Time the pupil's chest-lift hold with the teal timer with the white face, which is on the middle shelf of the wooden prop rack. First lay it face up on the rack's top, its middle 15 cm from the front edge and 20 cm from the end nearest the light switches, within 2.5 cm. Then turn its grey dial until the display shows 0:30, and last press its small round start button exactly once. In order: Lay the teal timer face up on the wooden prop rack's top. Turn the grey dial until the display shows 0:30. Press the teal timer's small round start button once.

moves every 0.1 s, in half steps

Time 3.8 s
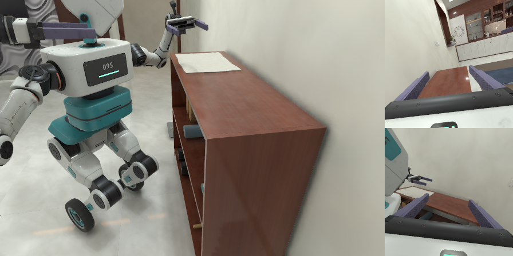C531 R428528432587507548548499413128e365595379 L501541527538507408408512463128e449597624

hold
L493510505502502494500
L486528512507506485500
L475546521510508477500
L466562527512512472500
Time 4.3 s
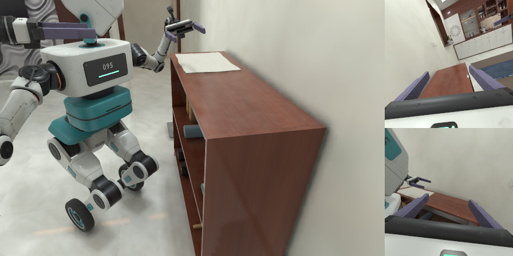C531 R428528432587507548548499413128e365595379 L497548530534507406409526468128e445604622

L457574532516514470500
L447584537520516475500e448566469
L438590540524516483500e445556469
L433590539523516490500e445544469
L430586539524514499500
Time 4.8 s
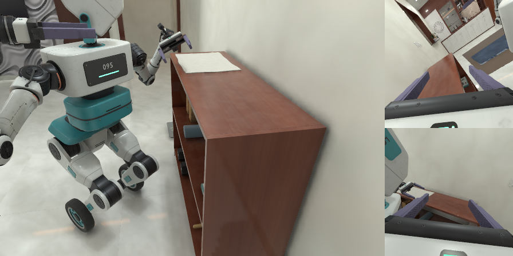C531 R428528432587507548548499413128e365595379 L483569540524517405412546486128e430622613

L425584540525512507500
L419584538526510516500
L419582535528508522500e433500488
L422584530529506528500e410482495
L426588526526504531500e401474490
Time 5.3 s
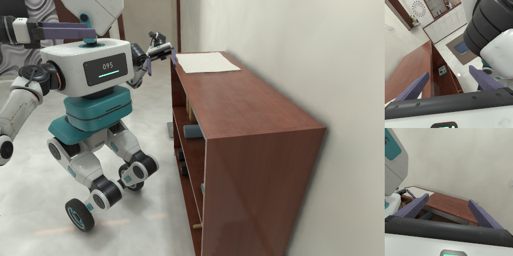C531 R428528432587507548548499413128e365595379 L462591549513541410406534502128e410625607

L437592521525500533500e415484478
L449596519525498533500e423480475
L463598514522496533500e430476475
L471602510522494533500e435470479
L481608505522492533500e448474482
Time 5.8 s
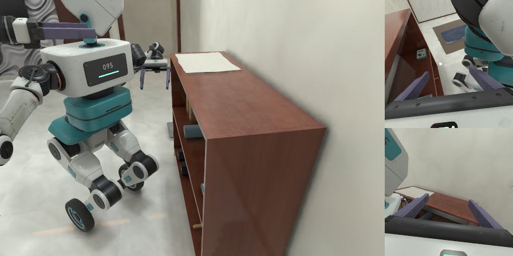C531 R428528432587507548548499413128e365595379 L449621553498562421400500503128e389620600

L488610503522490533500e465484483
L495612496522488530500e475482493
L502612491522486527500e487492494
L508610483520486523500e502512488
L517608475518484522500
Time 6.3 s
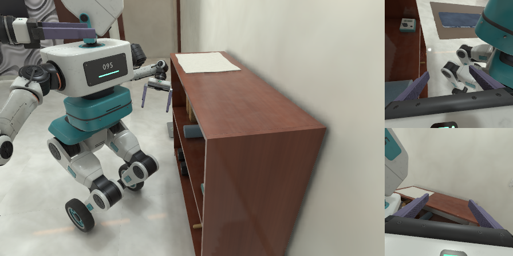C531 R428528432587507548548499413128e365595379 L449651550487572432404473490128e384619596

L523602465518482519500
L530594452517482514500
L539580439517482508500
L547566428515484504500e540554465
L552552419513484503500e548558459
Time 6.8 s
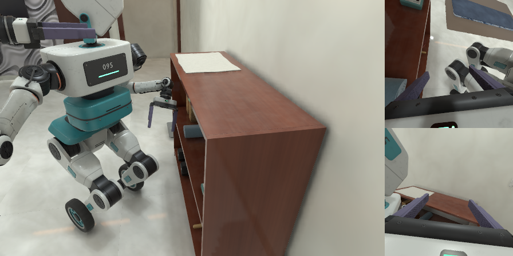C531 R428528432587507548548499412128e365595379 L459674534489579440411466471128e392630590

L554538413511484499500e550554453
L558526411511486493500e550550450
L561518408509488489500e552546444
L562512406507490488500e553542440
L562508406507492485500e553536437
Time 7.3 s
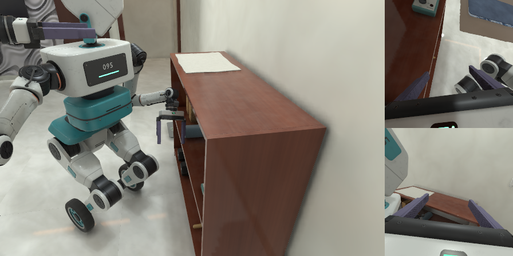C531 R428528432587507548548499412128e365595379 L473680511500584446413473459128e407644575

L562504406505494484500e551530436
L563502407505494484500e556524442
L563500407505496481500e575518467
L563498407503500480500e593512489
L563496407503502480500e606504492
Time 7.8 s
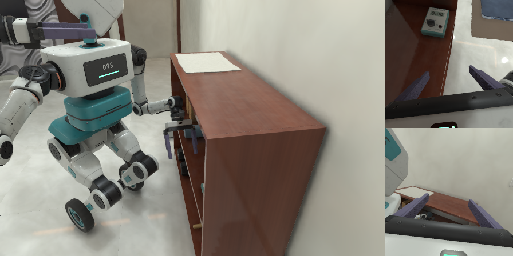C531 R428528432587507548548499412128e365595379 L491680485516586451411490455128e427650563

L563496407502502481500e614494486
L563496407501506483500e614486478
L563496407502508484500e615476471
L563496407500510487500e608468461
L561496408500514490500e600462452
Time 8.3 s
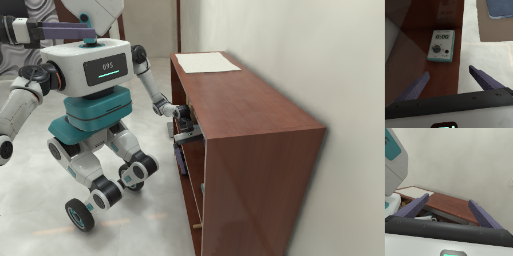C531 R428528432587507548548499412128e365595379 L508679460526584452409506459128e457646555

L559496409501516496500e585458438
L561498410501518498500
L556500414500520503500
L547502422499520507500
L538502436498516512500
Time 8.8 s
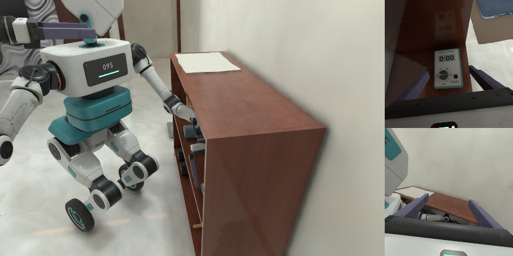C531 R428528432587507548548499412128e365595379 L523679436519585450403507475128e476633535

L528502448498514512500
L517500465499510507500
hold
hold
L500502500499500502500
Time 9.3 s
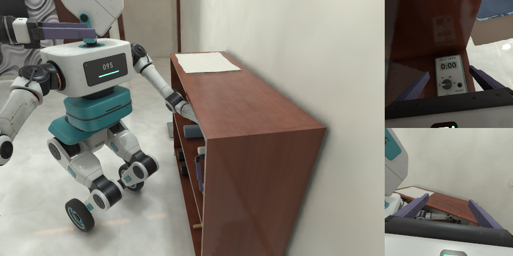C531 R428528432587507548548499412128e365595379 L528679428510586449402501482128e480626525

hold
L500500500
hold
L502516501
L502538501
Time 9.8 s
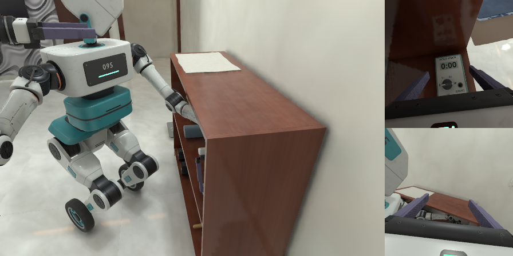C531 R428528432587507548548499413128e365595379 L528680428510586449402501482128e480626525

L500550500
L500548500
L500540500
L500532500
L500520500
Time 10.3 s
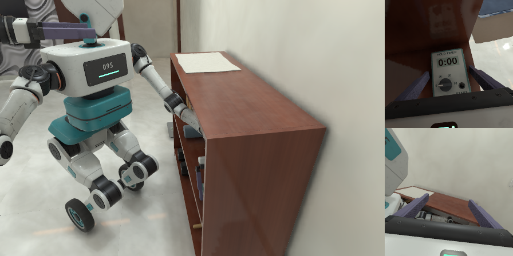C531 R428528432587507548548499413128e365595379 L528692428510586449402501482128e478626523

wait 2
L500498500500500500460
L500500500500500500460
L500500500500500500460
hold
L500500500500500500460
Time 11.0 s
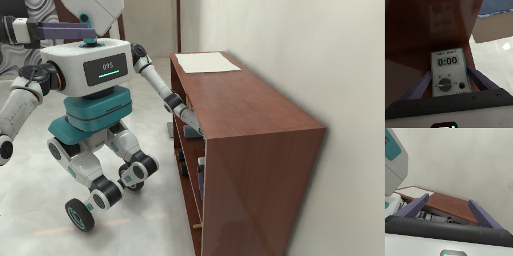C531 R428528432587507548548499412128e365595379 L528693428510586449402501482110e478627523

L500500500500500500460
L500498500500500500490
L497490500500500500490
L496480499500500500490
L494468498e496506505
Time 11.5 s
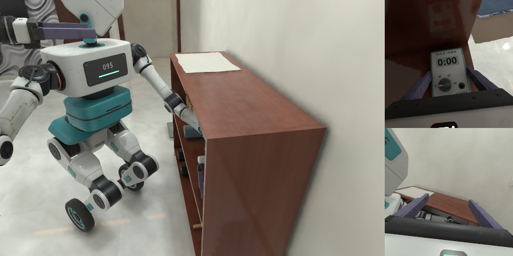C531 R428528432587507548548499413128e365595379 L527690428509586449402501482110e478627524

L494464498
L494476498
L500490500
hold
hold
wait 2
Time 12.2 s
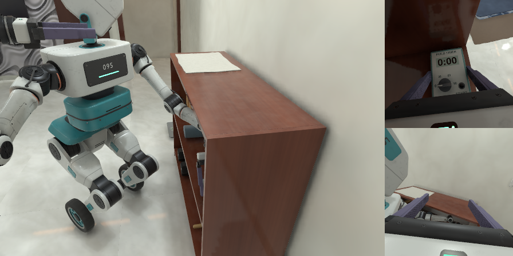C531 R428528432587507548548499413128e365595379 L527686428509586449402500482110e478627524

Le508494506
Le522484515
L501498498e532478521
L500498500e535474520
Le532472518
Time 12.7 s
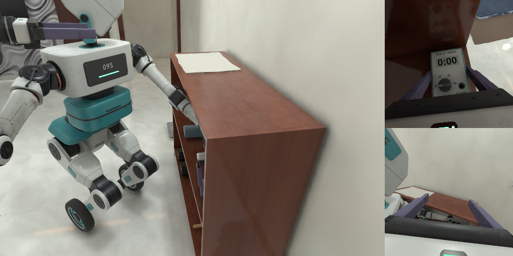C531 R428528432587507548548499413128e365595379 L527686428510586449402501482110e484623528

Le532470515
Le530468511
Le528466510
Le528464507
Le525464504
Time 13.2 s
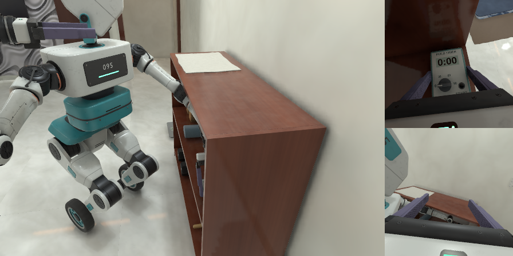C531 R428528432587507548548499413128e365595379 L526687428509586449402500483110e490616530

L498498499
L500500500
hold
hold
hold
hold
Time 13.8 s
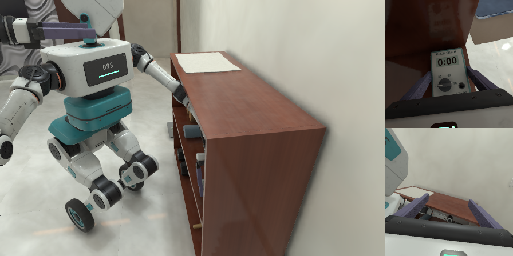C531 R428528432587507548548499412128e365595379 L526687428509586449402500482110e490616530

Le492512497
Le482524494
L500498500e473530492
Le473528489
Le473526489
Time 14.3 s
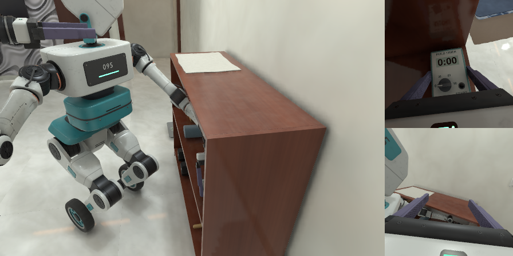C531 R428528432587507548548499412128e365595379 L526687428509586449402500483110e485622529

Le473526486
Le471524485
Le476518486
hold
L500498500500500500500
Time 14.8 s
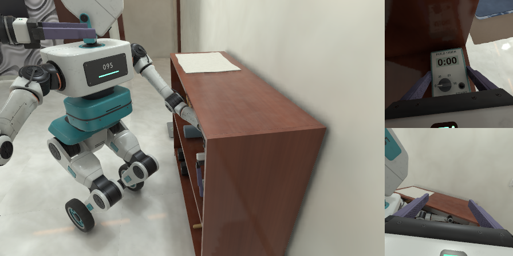C531 R428528432587507548548499413128e365595379 L526687428509586449402500483110e479627526

hold
hold
L470492502499508504500
L436484503497518510500
L411482503494526511500
L398486500491528508500
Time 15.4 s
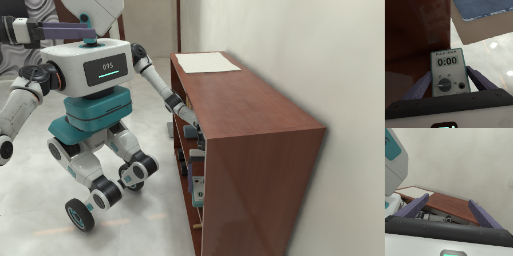C531 R428528432587507548548499413128e365595379 L511684429497584446400494497110e478630530

L392494498492524504500e469536529
L390502494494518501500
L392512491498506496500
L398520490502496494500
L405526488505490494500
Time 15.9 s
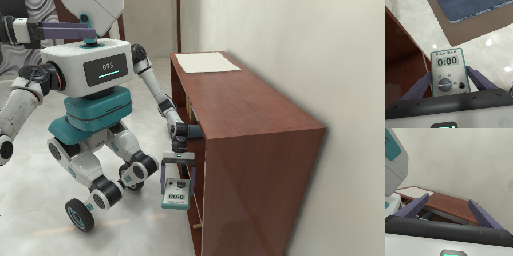C531 R428528432587507548548499413128e365595379 L483687427496583445400497504110e467639536

L416530487507488495500
L429528487505490497500
L445524489504494498500e480506489
L469514494e498500496
L491504498e503498500
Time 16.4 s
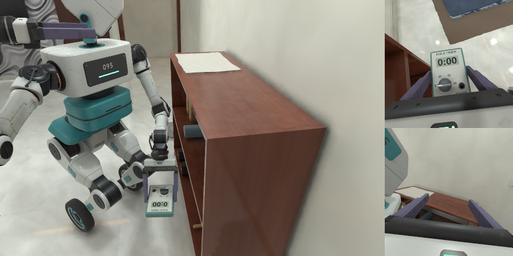C531 R428528432587507548548499413128e365595379 L468693424502586448400500497110e459643533

Le503498502
hold
hold
R500496500 L500494500
R500486500e500486500 L500484500e500488500
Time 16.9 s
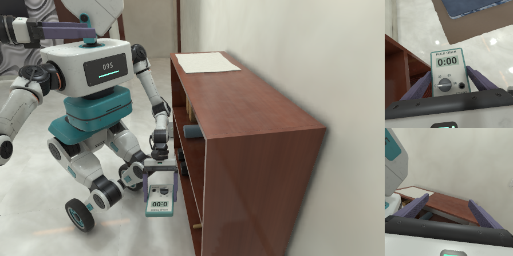C531 R428528432587507548548499413128e365595379 L468693424501586448400499497110e460642533

R500476500e500476500 L500474500e500474500
R499468502e500468500 L500466500e499464502
R500460500e500460500 L500460500e500460500
R500450500e500450497 L500450500e502458501
R500450500e500448497 L500448500e503458500
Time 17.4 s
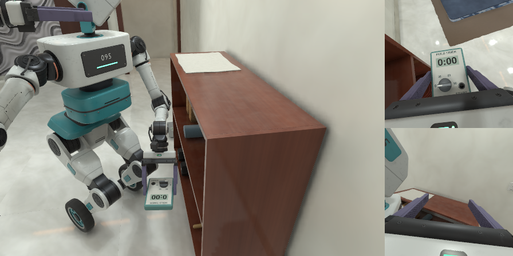C531 R428516432587507548548499413128e365585379 L468681424501586448400500497110e460633533

R500454500e498452499 L500452500e502458501
R500458500e500458500 L500456500e502458501
R499458502e500460500 L500456500e500458500
R499458502e500458500 L500456500e499458502
R500456500e500458500 L500456500e499458502
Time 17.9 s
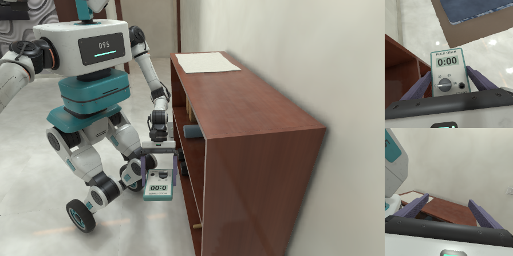C531 R428504432587507548548499413128e365573379 L468669424501586448400499497110e460621533

R500460500e502460501 L500458500e499458502
R500460500e500460500 L500458500e502458501
R500460500e500462500 L499460502e502460501
R500458500e500458500 L500458500e502460501
R500460500e500460500 L500458500e500460500
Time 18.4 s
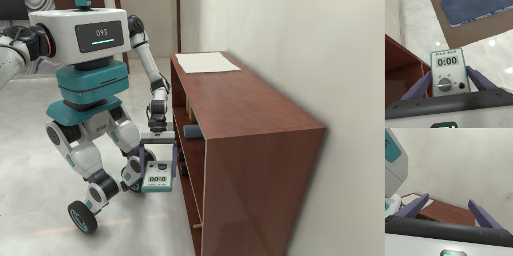C531 R428493432587507548548499413128e365561379 L468658424501586448400500497110e460610533

R500460500e500460500 L500456500e500460500
R499462502e500462500 L500460500e499460502
R499460502e500462500 L500460500e499460502
R500460500e500462500 L500460500e499460502
R500458500e500460500 L500458500e500460500
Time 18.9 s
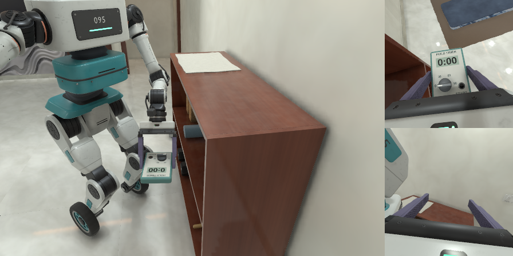C531 R428482432587507548548499413128e365550379 L468647424501586448400499497110e460599533

R500458500e500458500 L500458500e502460501
R500460500e500460500 L500458500e502460501
R500462500e500462500 L500460500e500460500
R500462500e500462500 L500460500e499460502
R500464500e502466501 L500462500e499460502
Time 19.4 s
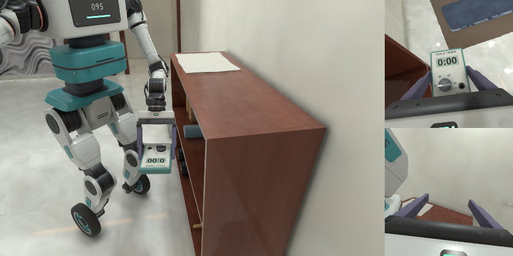C531 R428471432587507548548499413128e365540379 L468637424501586448400500497110e460588533

R500472500e502474504 L499470502e498460503
R500482500e500482503 L499480502e496472502
R500490500 Le499488502
hold
R500498500
hold
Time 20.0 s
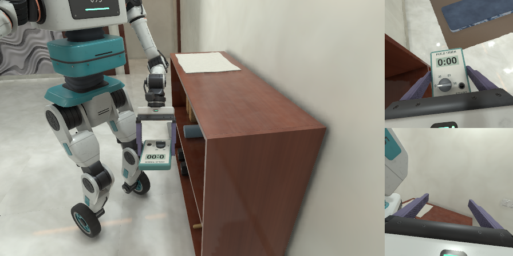C531 R428468432587507548548499413128e365535379 L468633424501586448400499497110e460582533

hold
L505470504500494500500e523492503
L509440507500488500500e536484503
L511418512500484500500e544476502
L510408510500482500500e549470496
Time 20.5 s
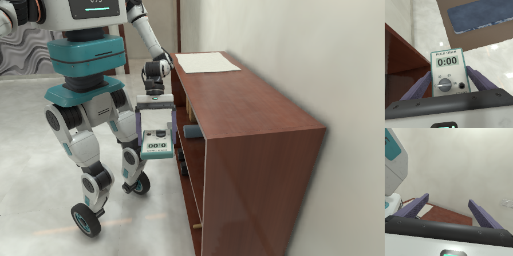C531 R428468432587507548548499413128e365535379 L470620426506585448401500488110e466579534

L515400510500478500500e550466486
L517396511500476500500e550458479
L521396512498472499500e553450475
L530398511498470499500e560438473
L544406515498468499500e566426478
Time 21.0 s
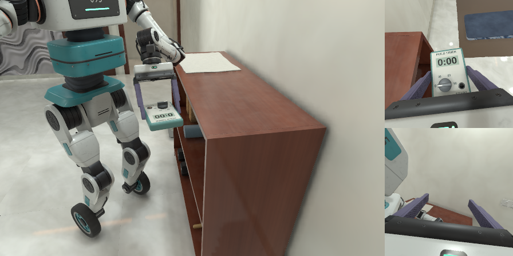C531 R428468432587507548548499413128e365535379 L476593429520585451407500463110e480567529

L559412522498466499500e568418488
L574424526498466499500e558422498
L584436526500466500500e549428506
L593448528500464500500e538440510
L598462527500464500500e534444515
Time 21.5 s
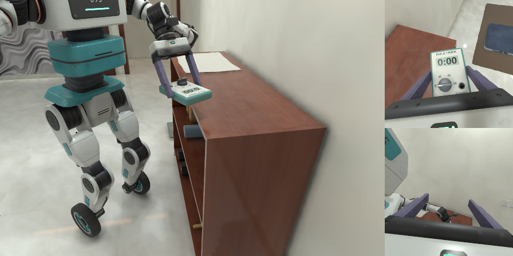C531 R428468432587507548548499412128e365535379 L495577435534585459422500437110e495548529

L601476527500464500500e526458518
L604488529500464500500
L603504531500466500500
L600516528500466500500
L593528528500468500500
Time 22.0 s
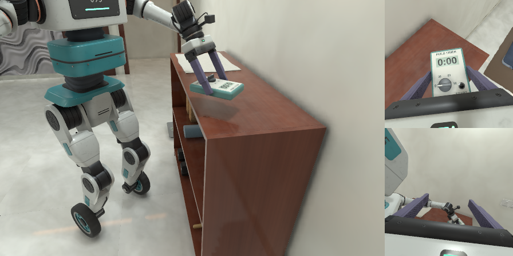C531 R428468432587507548548499412128e365535379 L526577443545585473449500414110e499542533

L584534526500470500500
L567540522500472500500
L550542517501476498500
L531544509501484498500
L516540505500490500500
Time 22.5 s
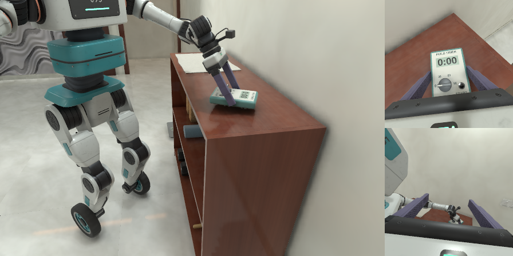C531 R428468432587507548548499412128e365535379 L540588448549586484469500405110e498544532

L504532501498494499500
L500522500498498499518
L498512499500500500500
hold
hold
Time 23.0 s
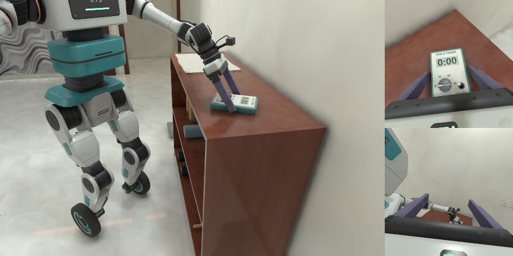C531 R428468432587507548548499412128e365535379 L541592448550585485471500404128e497546532

hold
hold
L499496502
L499474502
L499450502500500500460
L488442508500500500460
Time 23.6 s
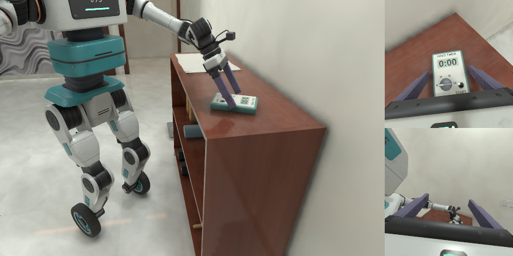C531 R428468432587507548548499413128e365535379 L541587448550585485471500404128e498544532

L479450519500500503460e518468516
L473468524500500503460e517474524
L474486526500500503460
L482498516503500502472
R500500500 L495500506502500501500
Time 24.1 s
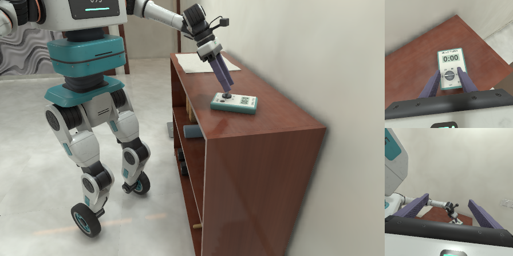C531 R428468432587507548548499413128e365535379 L535579454548586485470500404054e501540537

hold
L500502500
hold
hold
hold
L500512500
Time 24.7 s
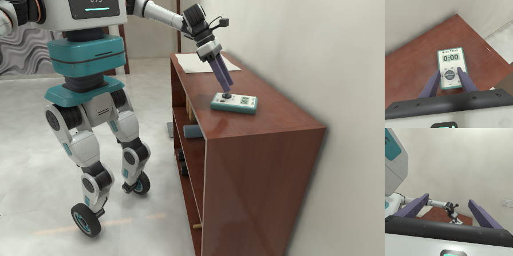C531 R428468432587507548548499413128e365535379 L535579454548586485470500404054e501540537

L499522502
L499524502500498500500
L500518500
hold
hold
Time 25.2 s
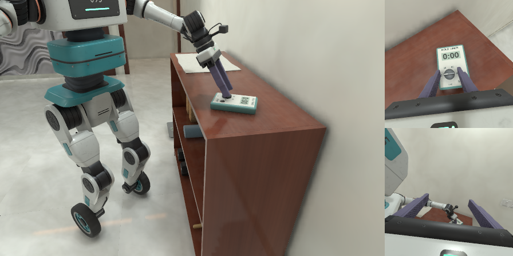C531 R428468432587507548548499412128e365535379 L534584454548586485471500404054e500542537

L500500500500500500460
L500500500500500500460
L500500500500500500460
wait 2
L500500500500500500460
L500500500500502500500
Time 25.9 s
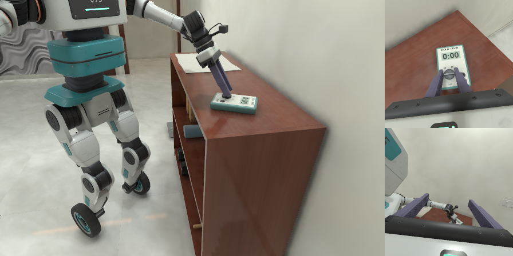C531 R428468432587507548548499413128e365535379 L534584454548586485471500404036e500542537

L500500500500510500500
L500500500500522500500
L500500500500530500500
L500500497500532500500
L500500497500534500500
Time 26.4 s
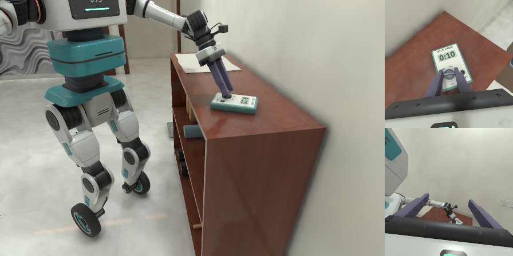C531 R428468432587507548548499413128e365535379 L534584454544586474450500414036e501541543

L500500497500536500500
L498500499500536500500
L498500499500534500500
L498500499500534500500
L498500499500534500500
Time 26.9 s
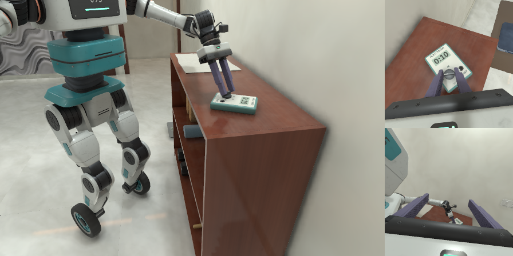C531 R428468432587507548548499413128e365535379 L534584453533586461424500435036e502540552

L498500499500534500500
L498500499500534500500
L498500499500536500500
L498500499500534500500
L498500499500532500500
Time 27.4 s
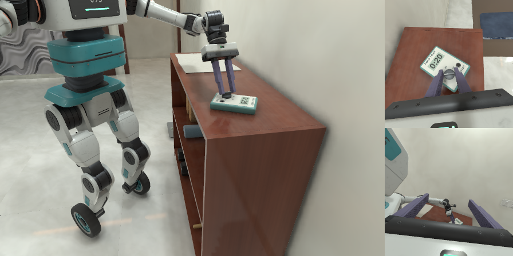C531 R428468432587507548548499413128e365535379 L533584453520586453408500460036e503539556

L498500499500530500500
L500500500501526498500
L500500500501520498518
L500500500500512500500
hold
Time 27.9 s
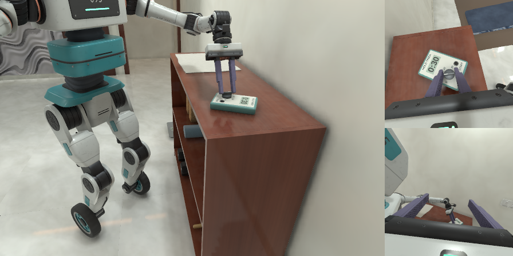C531 R428468432587507548548499413128e365535379 L533584453510586450402500481036e503538556

hold
hold
hold
L500498500
L500478500
L495460496500500503460
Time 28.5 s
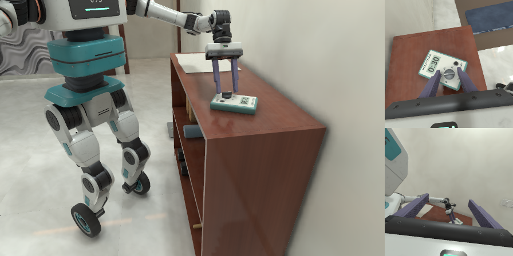C531 R428468432587507548548499413128e365535379 L533582453510586450402500481054e503538556

L488468480500500510460
L477486464498500519460
L475500460497500520460
L477502464495500519474
L482500471496500515500
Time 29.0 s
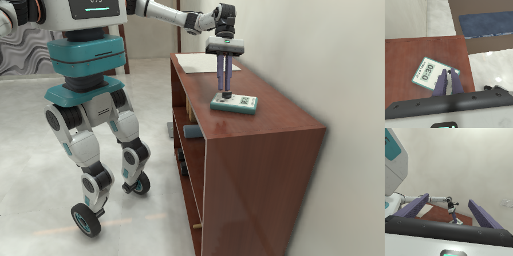C531 R428468432587507548548499412128e365535379 L528578445497586448403485481014e503537548

L487500477498500512500
L493500487499500507500
hold
hold
hold
hold
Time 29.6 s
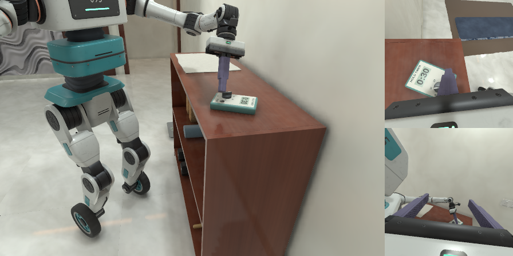C531 R428468432587507548548499412128e365535379 L526578442492585448404480481000e503537545

L498522499
L498538499
L500536497
L501522498
L500514500
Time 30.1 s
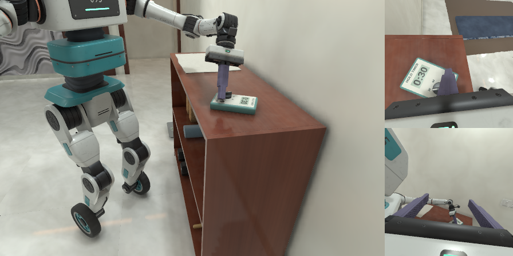C531 R428468432587507548548499413128e365535379 L526585441492585448404480481000e502539545

L500510500
L500510500
L500510500
hold
hold
L499480502
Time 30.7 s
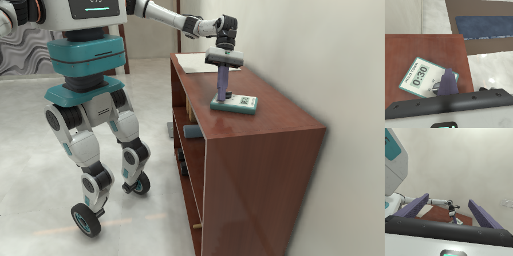C531 R428468432587507548548499412128e365535379 L526587441492585447404480481000e502540545

L498452503500500500540
L490426510497500500540
L477418523496500502540
L461432543493500502540
L448450556492500501540
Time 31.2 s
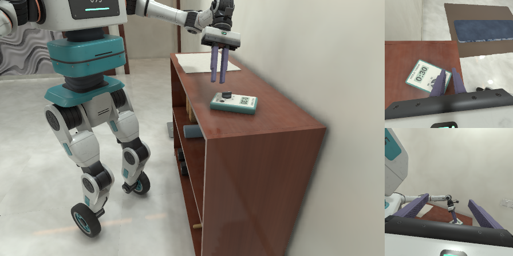C531 R428468432587507548548499413128e365535379 L523571445492583445404479481021e504535552

L445466556492500501540
L450472550492500504540
L458478543495502503540
L467482535496502502538
L481490518
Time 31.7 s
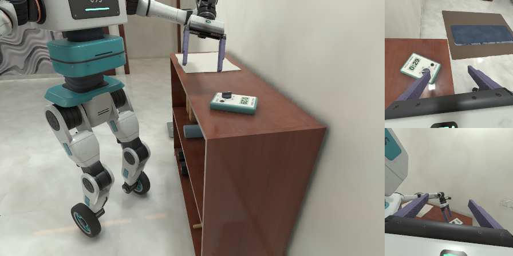C531 R428468432587507548549499413128e365535379 L509562459492579439404477483128e502535569

L493498505499500502500
hold
hold
hold
hold
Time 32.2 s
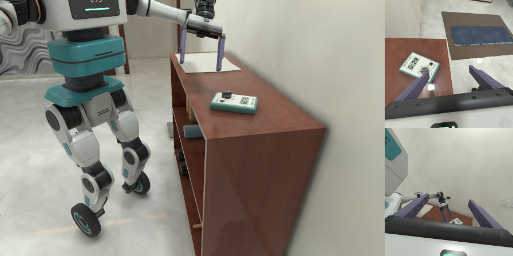C531 R428468432587507548548499413128e365535379 L508562460491579439404476483128e502535570

hold
hold
hold
hold
hold
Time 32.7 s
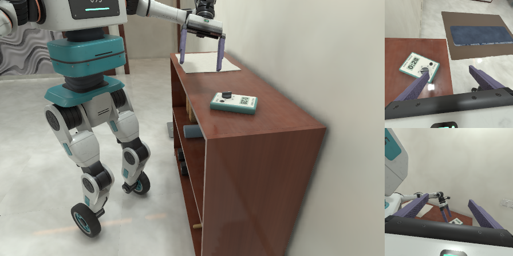C531 R428468432587507548548499413128e365535379 L508562460491579439404476483128e502535570

hold
hold
hold
hold
hold
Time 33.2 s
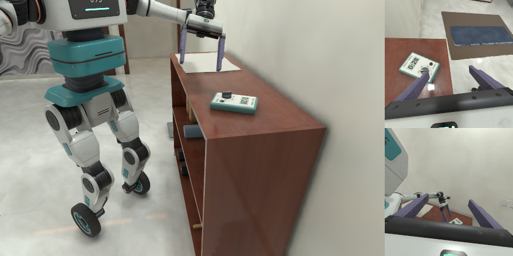C531 R428468432587507548548499413128e365535379 L508562460491579439404476483128e502535570

done
